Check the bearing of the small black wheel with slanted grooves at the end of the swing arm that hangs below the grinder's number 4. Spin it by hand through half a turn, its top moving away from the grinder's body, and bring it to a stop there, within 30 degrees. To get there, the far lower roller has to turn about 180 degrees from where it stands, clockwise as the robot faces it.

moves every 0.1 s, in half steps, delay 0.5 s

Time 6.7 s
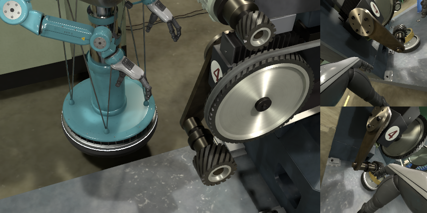C547 R484804556500600500591500459096t515488623i521606624m504606625e392735573 L509801629500600500409500541096t515512623i521394624m504394625e516751707

hold
E490494
E465478
E432457
E402438
E384427
E384427
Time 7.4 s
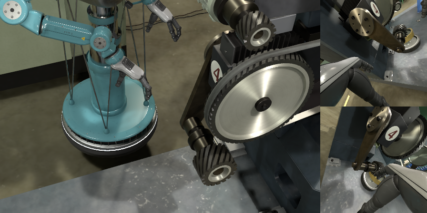C547 R484804556500600500591500459096t515488623i521606624m504606625e392735573 L509801629500600500409500541096t515512623i521394624m504394625e516751707

E401438
E434458
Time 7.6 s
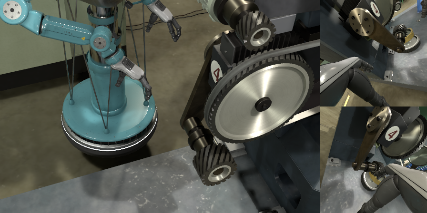C547 R484804556500600500591500459096t515488623i521606624m504606625e392735573 L509801629500600500409500541096t515512623i521394624m504394625e516751707

hold
hold
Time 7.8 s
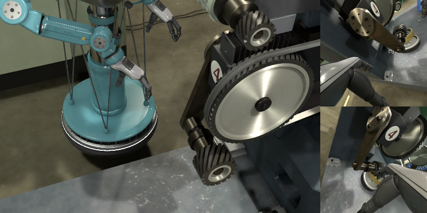C547 R484804556500600500591500459096t515488623i521606624m504606625e392735573 L509801629500600500409500541096t515512623i521394624m504394625e516751707

hold
hold
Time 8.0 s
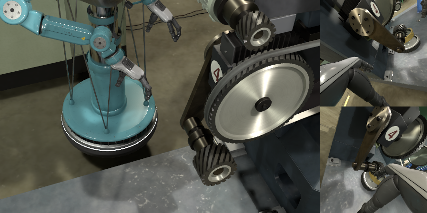C547 R484804556500600500591500459096t515488623i521606624m504606625e392735573 L509801629500600500409500541096t515512623i521394624m504394625e516751707

hold
hold
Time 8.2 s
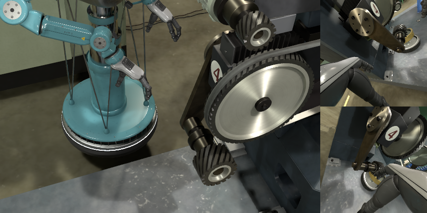C547 R484804556500600500591500459096t515488623i521606624m504606625e392735573 L509801629500600500409500541096t515512623i521394624m504394625e516751707

hold
Rt509505502i500504498m500501500
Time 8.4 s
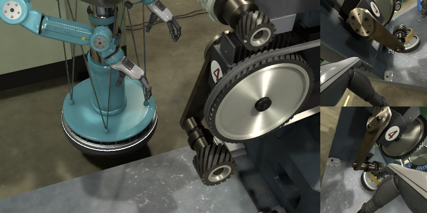C547 R484804556500600500591500459096t515488623i521606624m504606625e392735573 L509801629500600500409500541096t515512623i521394624m504394625e516751707

Rt540529500i501512494m500511498
Rt559560485i504528483m500526493
Rt549585465i505536474m500535486
Rt507589452i505529476m500530483
Rt482562464i502514486m500518487
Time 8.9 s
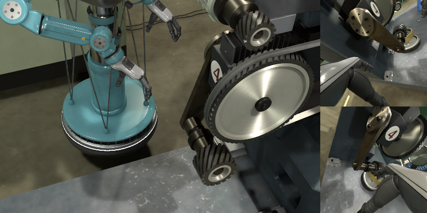C547 R484804556500600500591500459096t515488623i521606624m504606625e392735573 L509801629500600500409500541096t515512623i521394624m504394625e516751707

Rt483529482i501504495m500509492
Rt489508497i498496504m500501499
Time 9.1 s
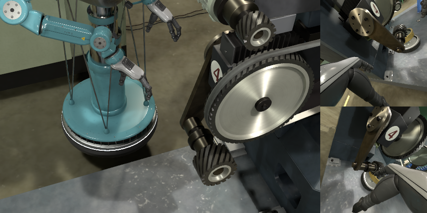C547 R484804556500600500591500459094t540502625i522610622m504613625e392735573 L509801629500600500409500541096t515512623i521394624m504394625e516751707

Rt496493506i493473520m500475514
Rt490478512i490441527m500422513
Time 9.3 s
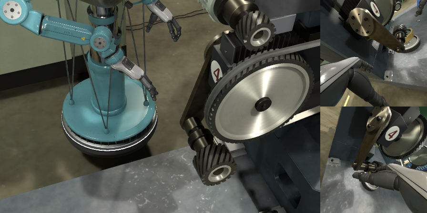C547 R484804556500600500591500459065t580556602i525635606m504637616e392735573 L509801629500600500409500541096t515512623i521394624m504394625e516751707

Rt481464510i493426518m502401476
Rt469455499i498436504m502426454
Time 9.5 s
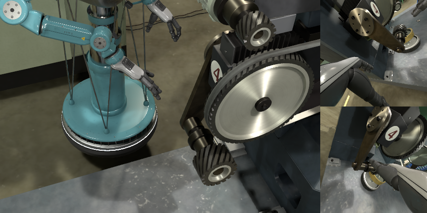C547 R484804556500600500591500459032t565597578i526641600m504648607e392735573 L509801629500600500409500541096t515512623i521394624m504394625e516751707

Rt472463495i501463497m502469461
Rt481476493m501495486
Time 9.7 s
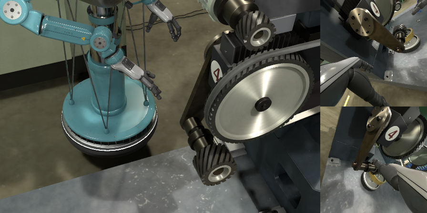C547 R484804556500600500591500459027t561600577i525637604m504648607e392735573 L509801629500600500409500541096t515512623i521394624m504394625e516751707

Rt493491498m501499493
Rt498497499i500498499
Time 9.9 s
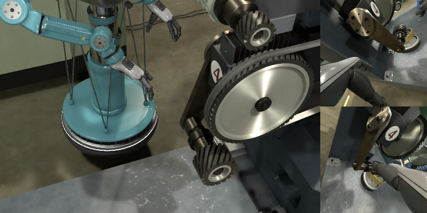C547 R484804556500600500591500459000t554588586i517600626m503597624e392735573 L509801629500600500409500541096t515512623i521394624m504394625e516751707

R500504500t498499499i500497499m500500496 L500504500
R500510500t499499499e500510500 L500510500e500510500
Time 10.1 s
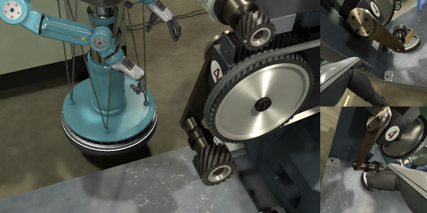C547 R484804556500600500591500459000t536561586i517558627m506546585e392735573 L509801629500600500409500541096t515512623i521394624m504394625e516751707

R500518500t499499499e500518500 L500518500e502522499
R500528500t499500499e501526498 L500528500e502532499
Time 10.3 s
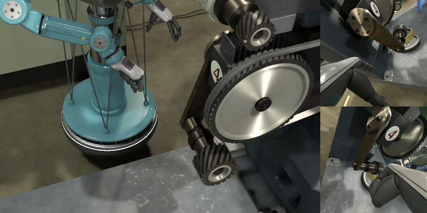C547 R484804556500600500591500459000t524546582i517551626m506544580e392735573 L509801629500600500409500541096t515512623i521394624m504394625e516751707

R500536500e501532498 L500536500e502538499
R500544500e502538501 L500544500e502544499
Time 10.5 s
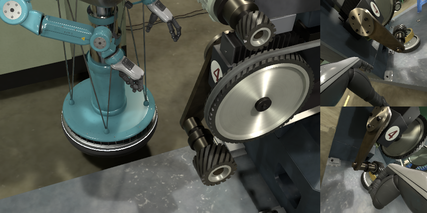C547 R484804556500600500591500459000t523545582i517549625m507544575e392735573 L509801629500600500409500541096t515512623i521394624m504394625e516751707

R500550500e503542503 L500550500e502546499
R500552500e503542503 L500550500e501546498
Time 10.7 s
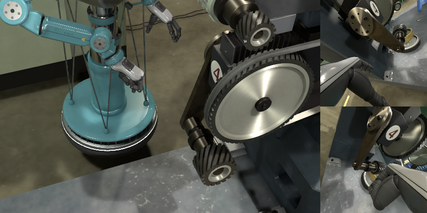C547 R484806556500600500591500459000t522544581i517547624m506544574e392736573 L509803629500600500409500541096t515512623i521394624m504394625e516751707

R499548502e504540501 L500548500e501546498
R500544500e502538501 L498544499e502546499
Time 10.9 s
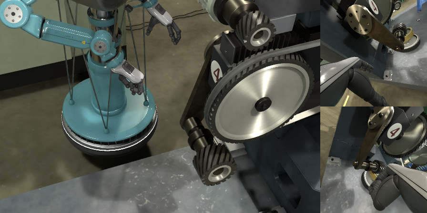C547 R484809556500600500591500459000t522544581i517547624m506544574e392739573 L509806629500600500409500541096t515512623i521394624m504394625e516755707

R500542500e502538501 L498544501501500502500e502546499
R500540500e502538499 L499542502e504546499
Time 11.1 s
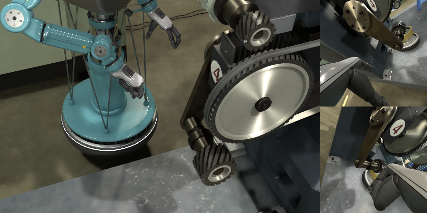C547 R484814556500600500591500459000t521544580i517547624m506544574e392743573 L509811629500600500409500541096t515512623i521394624m504394625e516759707

R500540500e502538499 L498546501501500502500e504546499
R500542500e502538501 L498552501501500504500e502546499
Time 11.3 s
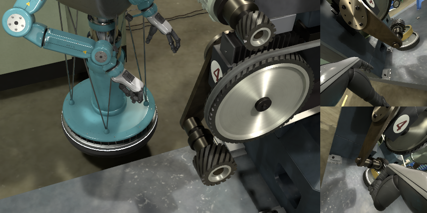C547 R484820556500600500591500459000t521544580i517547624m506544574e393747573 L509817629500600500409500541096t515512623i521394624m504394625e517764706

R500542500e502538501 L498550501501500504500e502546499
R500540500499500502500e502536499 L498548501501500504500e502546499
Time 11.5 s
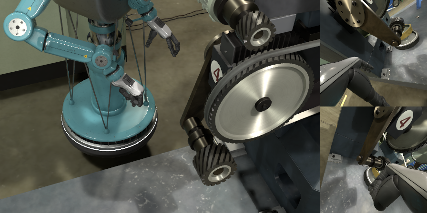C547 R484825556500600500591500459000t521544580i517547624m506544574e393751573 L508821629500600500409500541096t515512623i521394624m504394625e517769706

R500542500e502536499 L496550501503500503500e501546498
R498542499e502536501 L496550501503500503500e501546498
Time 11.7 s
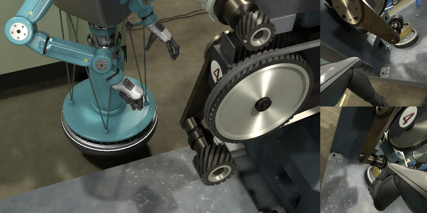C547 R484829556500600500591500459000t521544580i517547624m506544574e393755573 L508826630499600501409499541096t515512623i521394624m504394625e517774706

R498540499e502536501 L495548503501500504500e502546499
R500538500e502534501 L495546503501500504500e504546499
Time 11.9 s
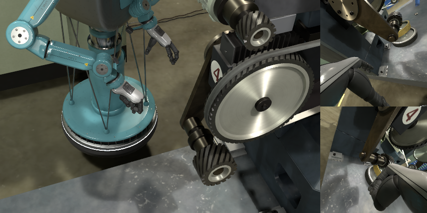C547 R484833556500600500591500459000t521544580i517547624m506544574e393759573 L508832630497600501409497541096t515512623i521394624m504394625e518779706

R502542501e502536501 L495550503503500505500e502546499
R500542500e502536501 L496550501503500505500e502546499
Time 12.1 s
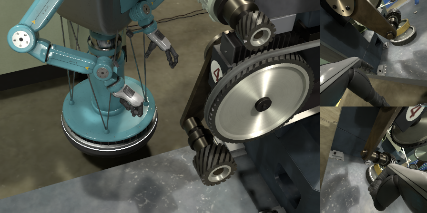C547 R484839556499600500591501459000t521544580i517547624m506544574e394765573 L507838630495600502409495541096t515512623i521394624m504394625e518786706

R500542500e502536501 L495550503503500505500e502546499
R500542500e504536501 L495550503501500504500e502546499
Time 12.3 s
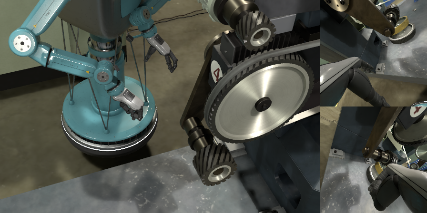C547 R483842556499600500591501459000t521544580i517547624m506544574e394767573 L507842630495600503409494541096t515512623i521394624m504394625e518789706

R500540500e502534501 L495548503501500504500e504546499
R500540500e502534501 L493550502503500505500e502548499
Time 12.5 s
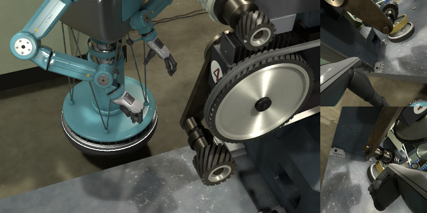C547 R483846556499600500591501459000t521544580i517547624m506544574e394771573 L506847630493600503409492541096t515512623i521394624m504394625e518794706

R500542500e504536501 L493552502503500505500e502548499
R500544500e503536503 L493552502503500505500e502548499
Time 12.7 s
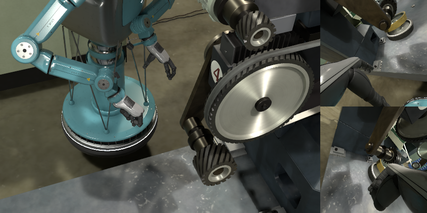C547 R483851556499600500591501459000t521544580i517547624m506544574e394775573 L506853631491599504409490541096t515512623i521394624m504394625e519799706

R500540500e504534501 L495548503503500505500e502548499
R500540500e504532501 L493550504503500505500e502548499
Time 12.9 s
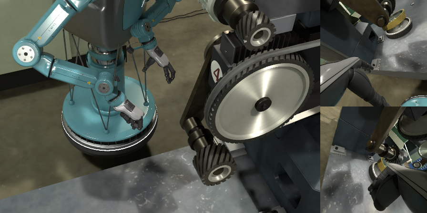C547 R483856556499600500591501459000t521544580i517547624m506544574e395778573 L505858631489599505409488541096t515512623i521394624m504394625e519803706

R500542500e504534501 L493550504502500507500e502548499
R500538500e503532503 L493546502e504548499
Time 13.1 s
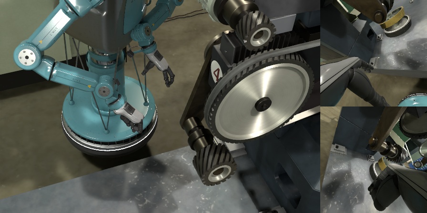C547 R483860556499600500591501459000t521544580i517547624m506544574e395782573 L504863631487599506410486541096t515512623i521394624m504394625e519809705

R502530501501500498500e502528501 L495538503501500504500e505548497
R500522500e500520500 L495526503501500502500e505536497
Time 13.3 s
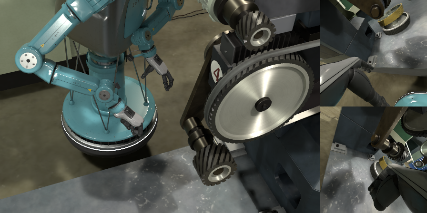C547 R483864556499600500591501459000t521544580i517547624m506544574e395786574 L504869632486599507410484540096t515512623i521394624m504394625e519814705

R500512500 L499516502501500502500e502518499
R501504498
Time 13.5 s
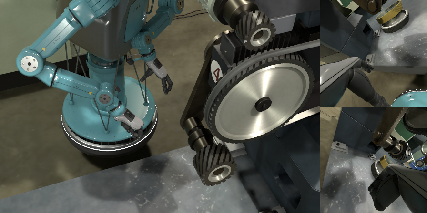C547 R483869556499600500591501459000t521544580i517547624m506544574e396789574 L503874632484598508410482540096t515512623i521394624m504394625e520819705

hold
hold
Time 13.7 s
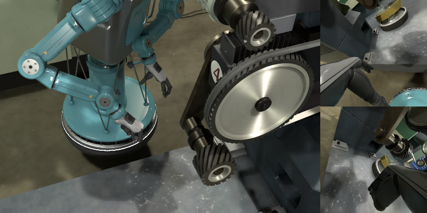C547 R483872556499600500591501459000t521544580i517547624m506544574e396793574 L502879632482598508411480540096t515512623i521394624m504394625e520824705

hold
R510490495504502495500
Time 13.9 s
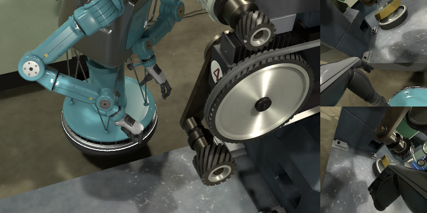C547 R484874556500600500591500459000t521544580i517547624m506544574e396795574 L502881633481598508411479540096t515512623i521394624m504394625e521828705

R523474486507504490500
R541454474513506483500
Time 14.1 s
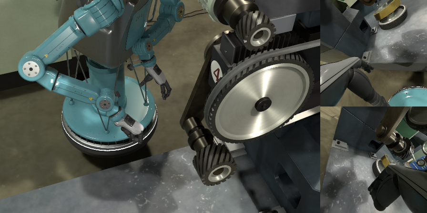C547 R484874556500600500591500459000t521544580i517547624m506544574e396795574 L502881632480598508411479540096t515512623i521394624m504394625e521829705

R556438466519508476500
R564428460522510473500
R567426457523510471500
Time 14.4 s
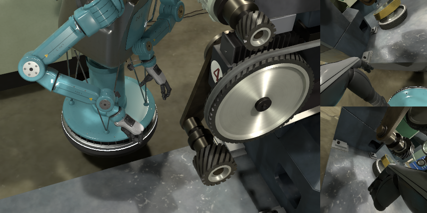C547 R484875556500600500591500459000t521544580i517547624m506544574e396795574 L502882632480598508411479540096t515512623i521394624m504394625e521829705

R568428453523510471500
R568430451523510471500
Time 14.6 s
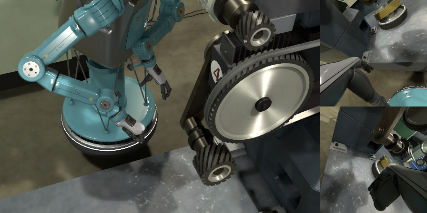C547 R486872555503600503591498458000t521544580i517547624m506544574e397795572 L502882632480598508411479540096t515512623i521394624m504394625e521829705

R568432451523510469500
R569436449523510469500
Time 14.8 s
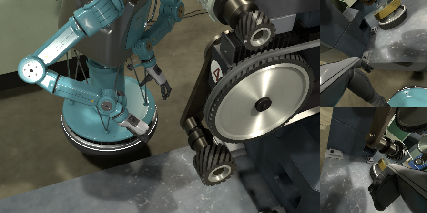C547 R492866552512599509589494455000t521544580i517547624m506544574e398792566 L502882632480598508411479540096t515512623i521394624m504394625e521829705

R567440447523510471500
R569446447523510471500
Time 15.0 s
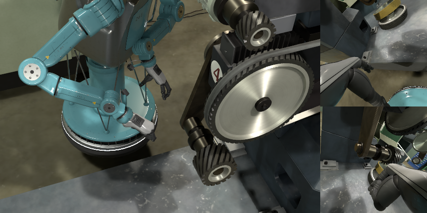C547 R500857548522596517586489451000t521544580i517547624m506544574e400789560 L502882633480598508411479540096t515512623i521394624m504394625e521829705

R569452447523512471500
R568456445523512471500
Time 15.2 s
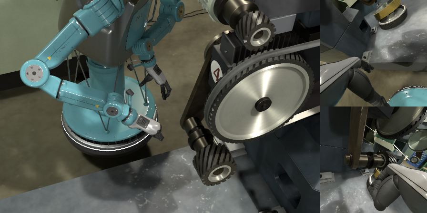C547 R509848541535590526582483446000t521544580i517547624m506544574e405785550 L502882633480598508411479540096t515512623i521394624m504394625e521829705

R561466447520510473500
R554474449517508476500e554490470
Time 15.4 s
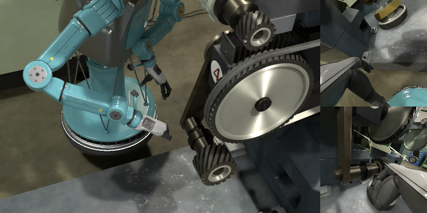C547 R515842538544585530579480442000t521544580i517547624m506544574e407783547 L502882633480598508411479540096t515512623i521394624m504394625e521829705

R551480452517508478500
R553486453519508478500
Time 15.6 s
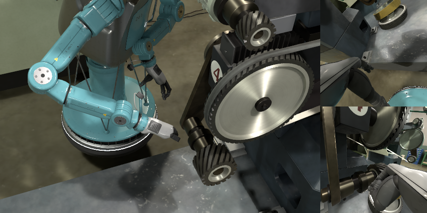C547 R523836532553577536575478438000t521544580i517547624m506544574e413780541 L502882633480598508411479540096t515512623i521394624m504394625e521829705

R553490455516508480500
R543494465513506483500
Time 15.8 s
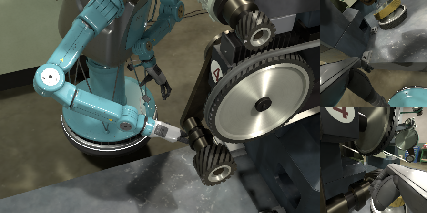C547 R531831527562567540570476432000t521544580i517547624m506544574e420776535 L502882633480598508411479540096t515512623i521394624m504394625e521829705

R530498475510506488500
R517500486
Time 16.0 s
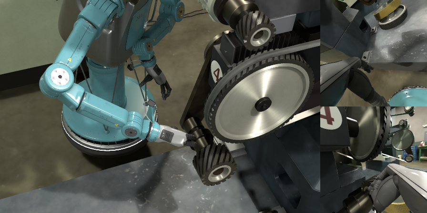C547 R537827521569559542565474429000t521544580i517547624m506544574e426773531 L502882633480598508411479540096t515512623i521394624m504394625e521829705

R506502495501502498500
R501500498
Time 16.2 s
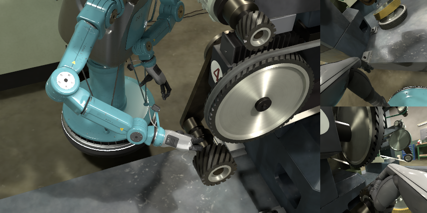C547 R543825516575550544561474425000t521544580i517547624m506544574e431777530 L502882632480598508411479540096t515512623i521394624m504394625e521829705

hold
hold
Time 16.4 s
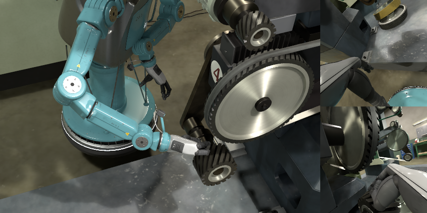C547 R548824513579543545558474423000t521544580i517547624m506544574e436780530 L502882632480598508411479540096t515512623i521394624m504394625e521829705

hold
R508504502
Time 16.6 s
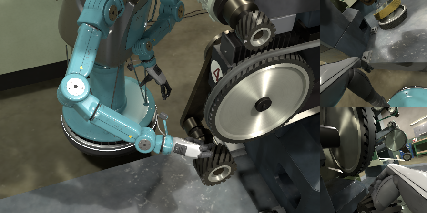C547 R550824511580540544556475421000t521544580i517547624m506544574e437782530 L502882632480598508411479540096t515512623i521394624m504394625e521829705

R515508504
R517516507
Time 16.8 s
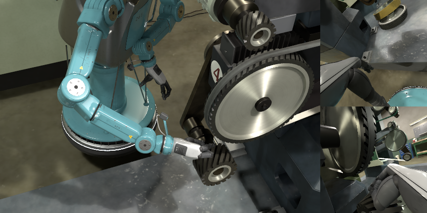C547 R550824511580540544556474421000t521544580i517547624m506544574e438782531 L502882632480598508411479540096t515512623i521394624m504394625e521829705

R515522506
R513524504
R508524502
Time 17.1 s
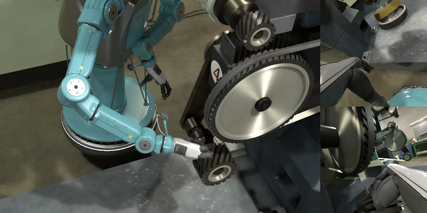C547 R550824511580540544556474421000t521544580i517547624m506544574e437782531 L502882633480598508411479540096t515512623i521394624m504394625e521829705

R504520501
R500516500
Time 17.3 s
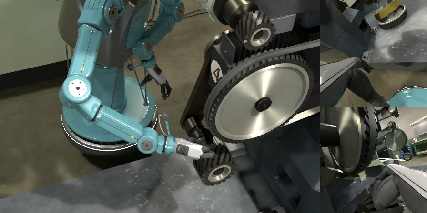C547 R552825511580540544556474421000t521544580i517547624m506544574e439784531 L502882633480598508411479540096t515512623i521394624m504394625e521829705

R494512498504502499500
R487512496507504498500
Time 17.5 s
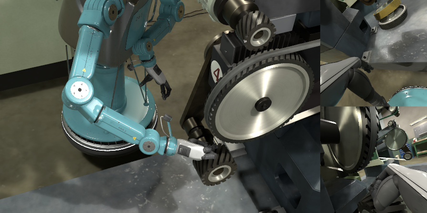C547 R553828512580540544556474421000t521544580i517547624m506544574e440786531 L502882633480598508411479540096t515512623i521394624m504394625e521829705

R476514491509506496500i500502501
R468518489514508496500
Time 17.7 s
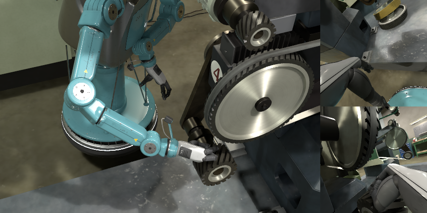C547 R554830512580540544556474421000t521544580i517547624m506544574e442788532 L502882633480598508411479540096t515512623i521394624m504394625e521829705

R462524487518510495500i499502501
R460530486521510493500
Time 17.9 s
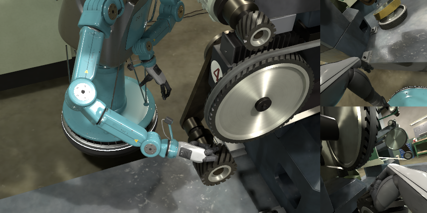C547 R554831512581539544556474421000t521544580i517547624m506544574e442789532 L502882633480598508411479540096t515512623i521394624m504394625e521829705

R462538489521512493500i499503501
R467544491521512493500i499504501
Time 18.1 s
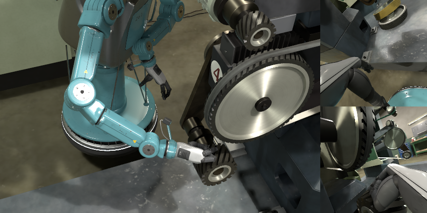C547 R553831512582536544554475419000t521544580i518547624m506544574e442789533 L502882633480598508411479540096t515512623i521394624m504394625e521829705

R471544494521512492500i499504501
R476544497521510492500
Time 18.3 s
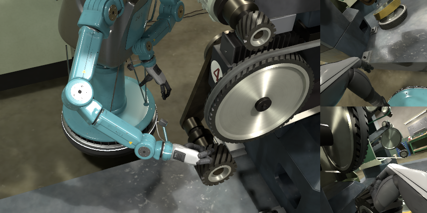C547 R549831510585531543551478417000t521544580i518547624m506544574e440789533 L501882633480598508411479540096t515512623i521394624m504394625e521829705

R482548499521510492500i499503501
R487550501519510491500i499504501
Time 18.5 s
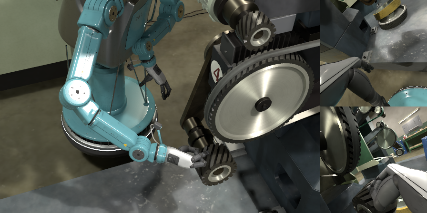C547 R545833508587525542547483413000t521544580i518545624m506544574e438790534 L501882633480598508411479540096t515512623i521394624m504394625e521829705

R493550502519512491500i499504502
R501550504522512490500i499505502
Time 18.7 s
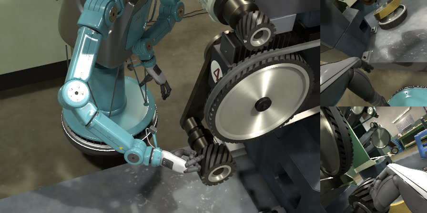C547 R541836507590519540542488410000t521544580i518545623m506544574e436792535 L501882633480598508411479540096t515512623i521394624m504394625e521829705

R507548506522512490500
R512546508520510489500i499504501
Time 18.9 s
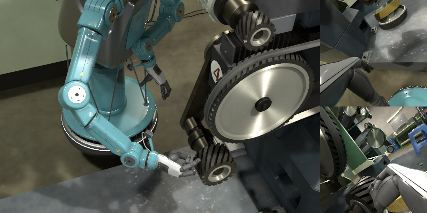C547 R538840506592513537538493408000t521544580i518546624m506544574e436794537 L502882633480598508411479540096t515512623i521394624m504394625e521829705

R518544509520510489500i499506502
R523542513520512489500i499505502
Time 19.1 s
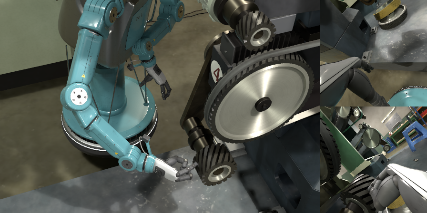C547 R537845505594507534535498406000t521544580i518546623m506544574e437798539 L502882633480598508411479540096t515512623i521394624m504394625e521829705

R529536515520512489500
R533532514520512489500
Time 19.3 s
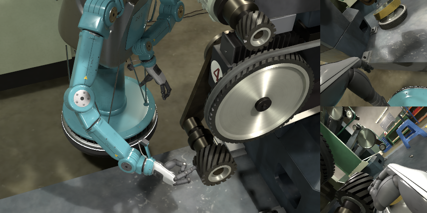C547 R536850505595501530530505405000t521544580i518546624m506544574e439802542 L502882633480598508411479540096t515512623i521394624m504394625e521829705

R535526514520512489500i499506501
R537522515520510489500i499505501
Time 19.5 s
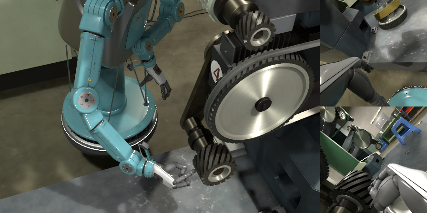C547 R537855506596495527527510404000t521544580i518546624m506544574e442807545 L502882632480598508411479540096t515512623i521394624m504394625e521829705

R532514511515508492500i499503501
R527508508512508493500i499504502
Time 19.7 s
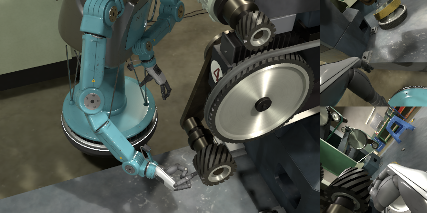C547 R539860507597490522523516404000t521544580i517547624m506544574e447811548 L502882632480598508411479540096t515512623i521394624m504394625e521829705

R516502502i499503501
R508498500i499502500
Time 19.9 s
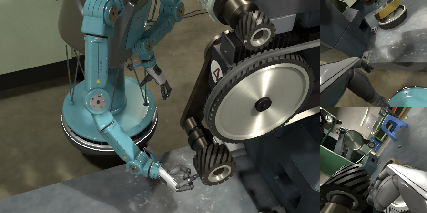C547 R542863508597485517520522405000t521544580i517547624m506544574e451814552 L502882632480598508411479540096t515512623i521394624m504394625e521829705

hold
Ri499503500
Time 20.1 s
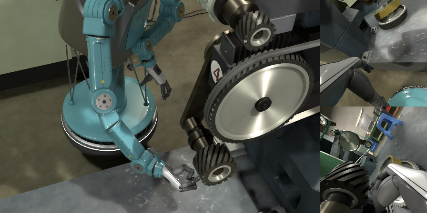C547 R545865510597481513518528406000t521544580i517549624m506544574e456817555 L502882632480598508411479540096t515512623i521394624m504394625e521829705

R502496499
hold
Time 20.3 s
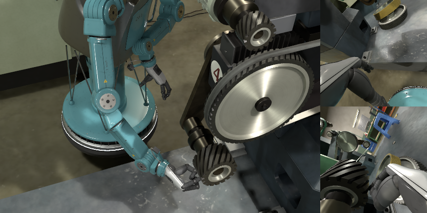C547 R547866511597479510517531407000t521544580i517550625m506544574e459818557 L502882632480598508411479540096t515512623i521394624m504394625e521829705

hold
R502502499
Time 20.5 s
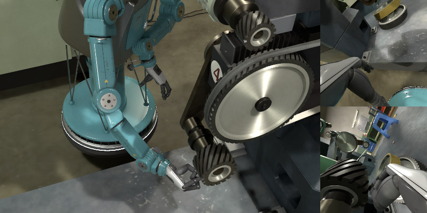C547 R547867511597478509516532407000t521544580i517549625m506544574e460818558 L502882632480598508411479540096t515512623i521394624m504394625e521829705

R501506498
R494510498
R488514499502500501500
R475514499i499503501
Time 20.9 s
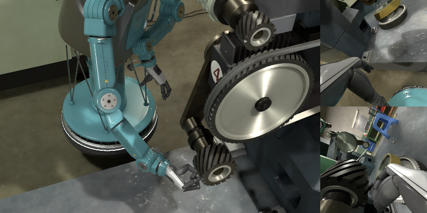C547 R547867511597478509516532407000t521544580i517549625m506544574e460818558 L502882632480598508411479540096t515512623i521394624m504394625e521829705

R461510499i500501500
R440506499i500499500
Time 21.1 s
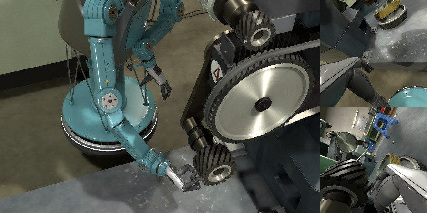C547 R548867511597478510516531406000t521544580i517548625m506544574e461818558 L502882632480598508411479540096t515512623i521394624m504394625e521829705

R427500502
R416492503
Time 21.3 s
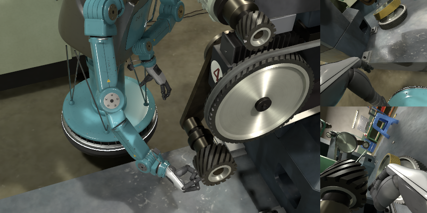C547 R547868510597478509516532407000t521544580i517548625m506544574e463818558 L502882632480598508411479540096t515512623i521394624m504394625e521829705

R412486502
R410482501
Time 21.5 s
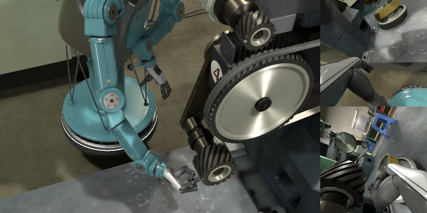C547 R544869510597478509516532407000t521544580i517549625m506544574e462819559 L502882633480598508411479540096t515512623i521394624m504394625e521829705

R412478502
R420476504e434464485
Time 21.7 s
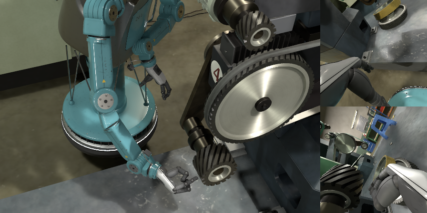C547 R537870510597478509516532407000t521544580i517548625m506544574e457819558 L502882633480598508411479540096t515512623i521394624m504394625e521829705

R428476504e444464484
R443480502
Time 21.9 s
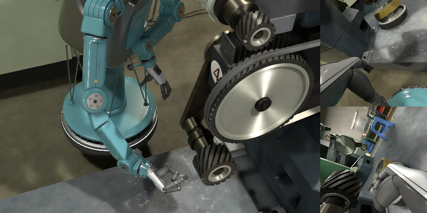C547 R528869510597478509516532407000t521544580i517548624m506544574e448817557 L502882633480598508411479540096t515512623i521394624m504394625e521829705

R458484502
R477490502
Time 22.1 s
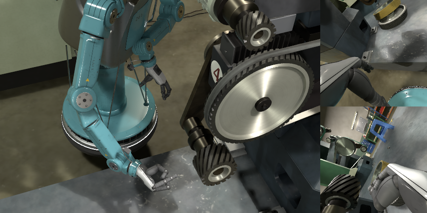C547 R518867510597479509516532407000t521544580i517548624m506544574e439815555 L502882633480598508411479540096t515512623i521394624m504394625e521829705

hold
hold
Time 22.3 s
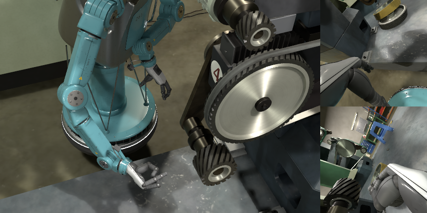C547 R510864511597479509516532407000t521544580i517548624m506544574e431811554 L502882633480598508411479540096t515512623i521394624m504394625e521829705

hold
Rt500500502i500503501
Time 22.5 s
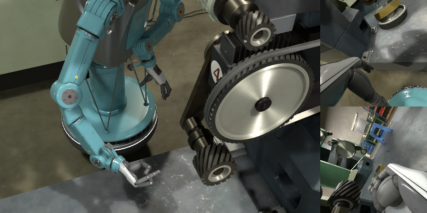C547 R504862511597478509516532407000t521544580i517548624m506544574e426807552 L502882633480598508411479540096t515512623i521394624m504394625e521829705

R500500500t499498518i499518504m500500511
Rt497481538i500537504m499509531
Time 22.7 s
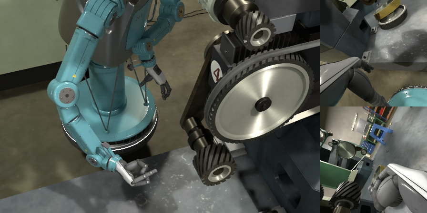C547 R502861511597478509516532407000t521544580i517548624m506544574e424805552 L502882633480598508411479540096t515512623i521394624m504394625e521829705

Rt495458541i502546501m498538547
Rt495448525i504541496m498560538
Rt497462508i502525495m499553519
Rt499480499i503512497m500526503
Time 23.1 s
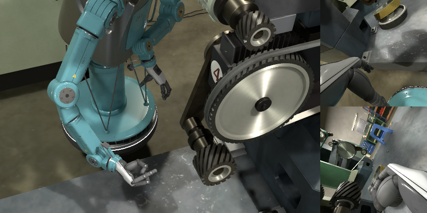C547 R503861511597478509516532407000t521544580i517548625m506544574e424806552 L502882633480598508411479540096t515512623i521394624m504394625e521829705

Rt500492498m500510499
hold
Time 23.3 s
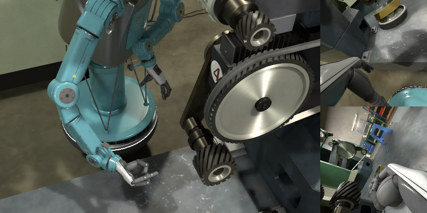C547 R503861511597478509516532407000t520542598i516564628m506544587e424806552 L502882632480598508411479540096t515512623i521394624m504394625e521829705

hold
hold
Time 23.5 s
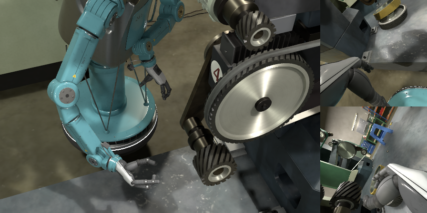C547 R503861511597478509516532407061t516509625i519594627m504576622e424806552 L502882632480598508411479540096t515512623i521394624m504394625e521829705

Rm500501500
hold
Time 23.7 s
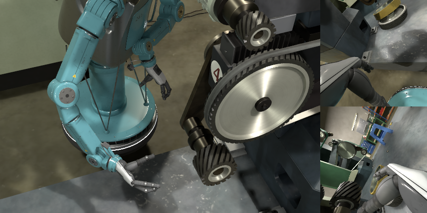C547 R503861511597478509516532407096t515491624i520605624m504602626e424806552 L502882632480598508411479540096t515512623i521394624m504394625e521829705

hold
hold
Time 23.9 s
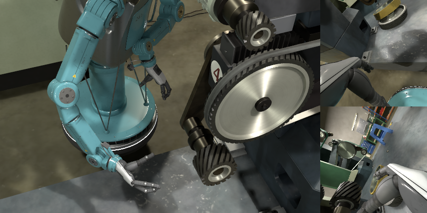C547 R503861511597478509516532407096t516488623i521605624m504605625e424806552 L502882633480598508411479540096t515512623i521394624m504394625e521829705

hold
hold
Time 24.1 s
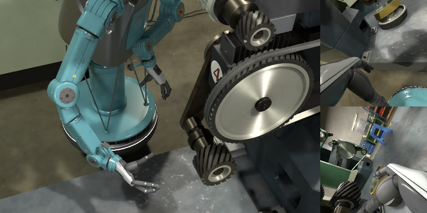C547 R503861511597478509516532407096t516488623i521605625m504606625e424806552 L502882633480598508411479540096t515512623i521394624m504394625e521829705

hold
hold
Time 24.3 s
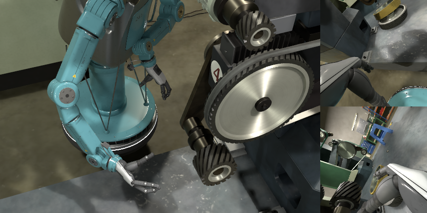C547 R503861511597478509516532407096t515488623i521605625m504606625e424806552 L502882633480598508411479540096t515512623i521394624m504394625e521829705

hold
hold
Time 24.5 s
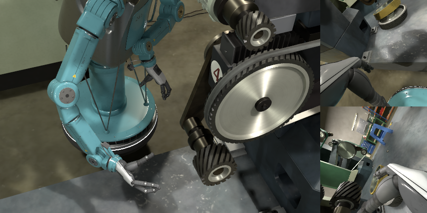C547 R503861511597478509516532407096t515488623i521605625m504606625e424806552 L502882633480598508411479540096t515512623i521394624m504394625e521829705

done
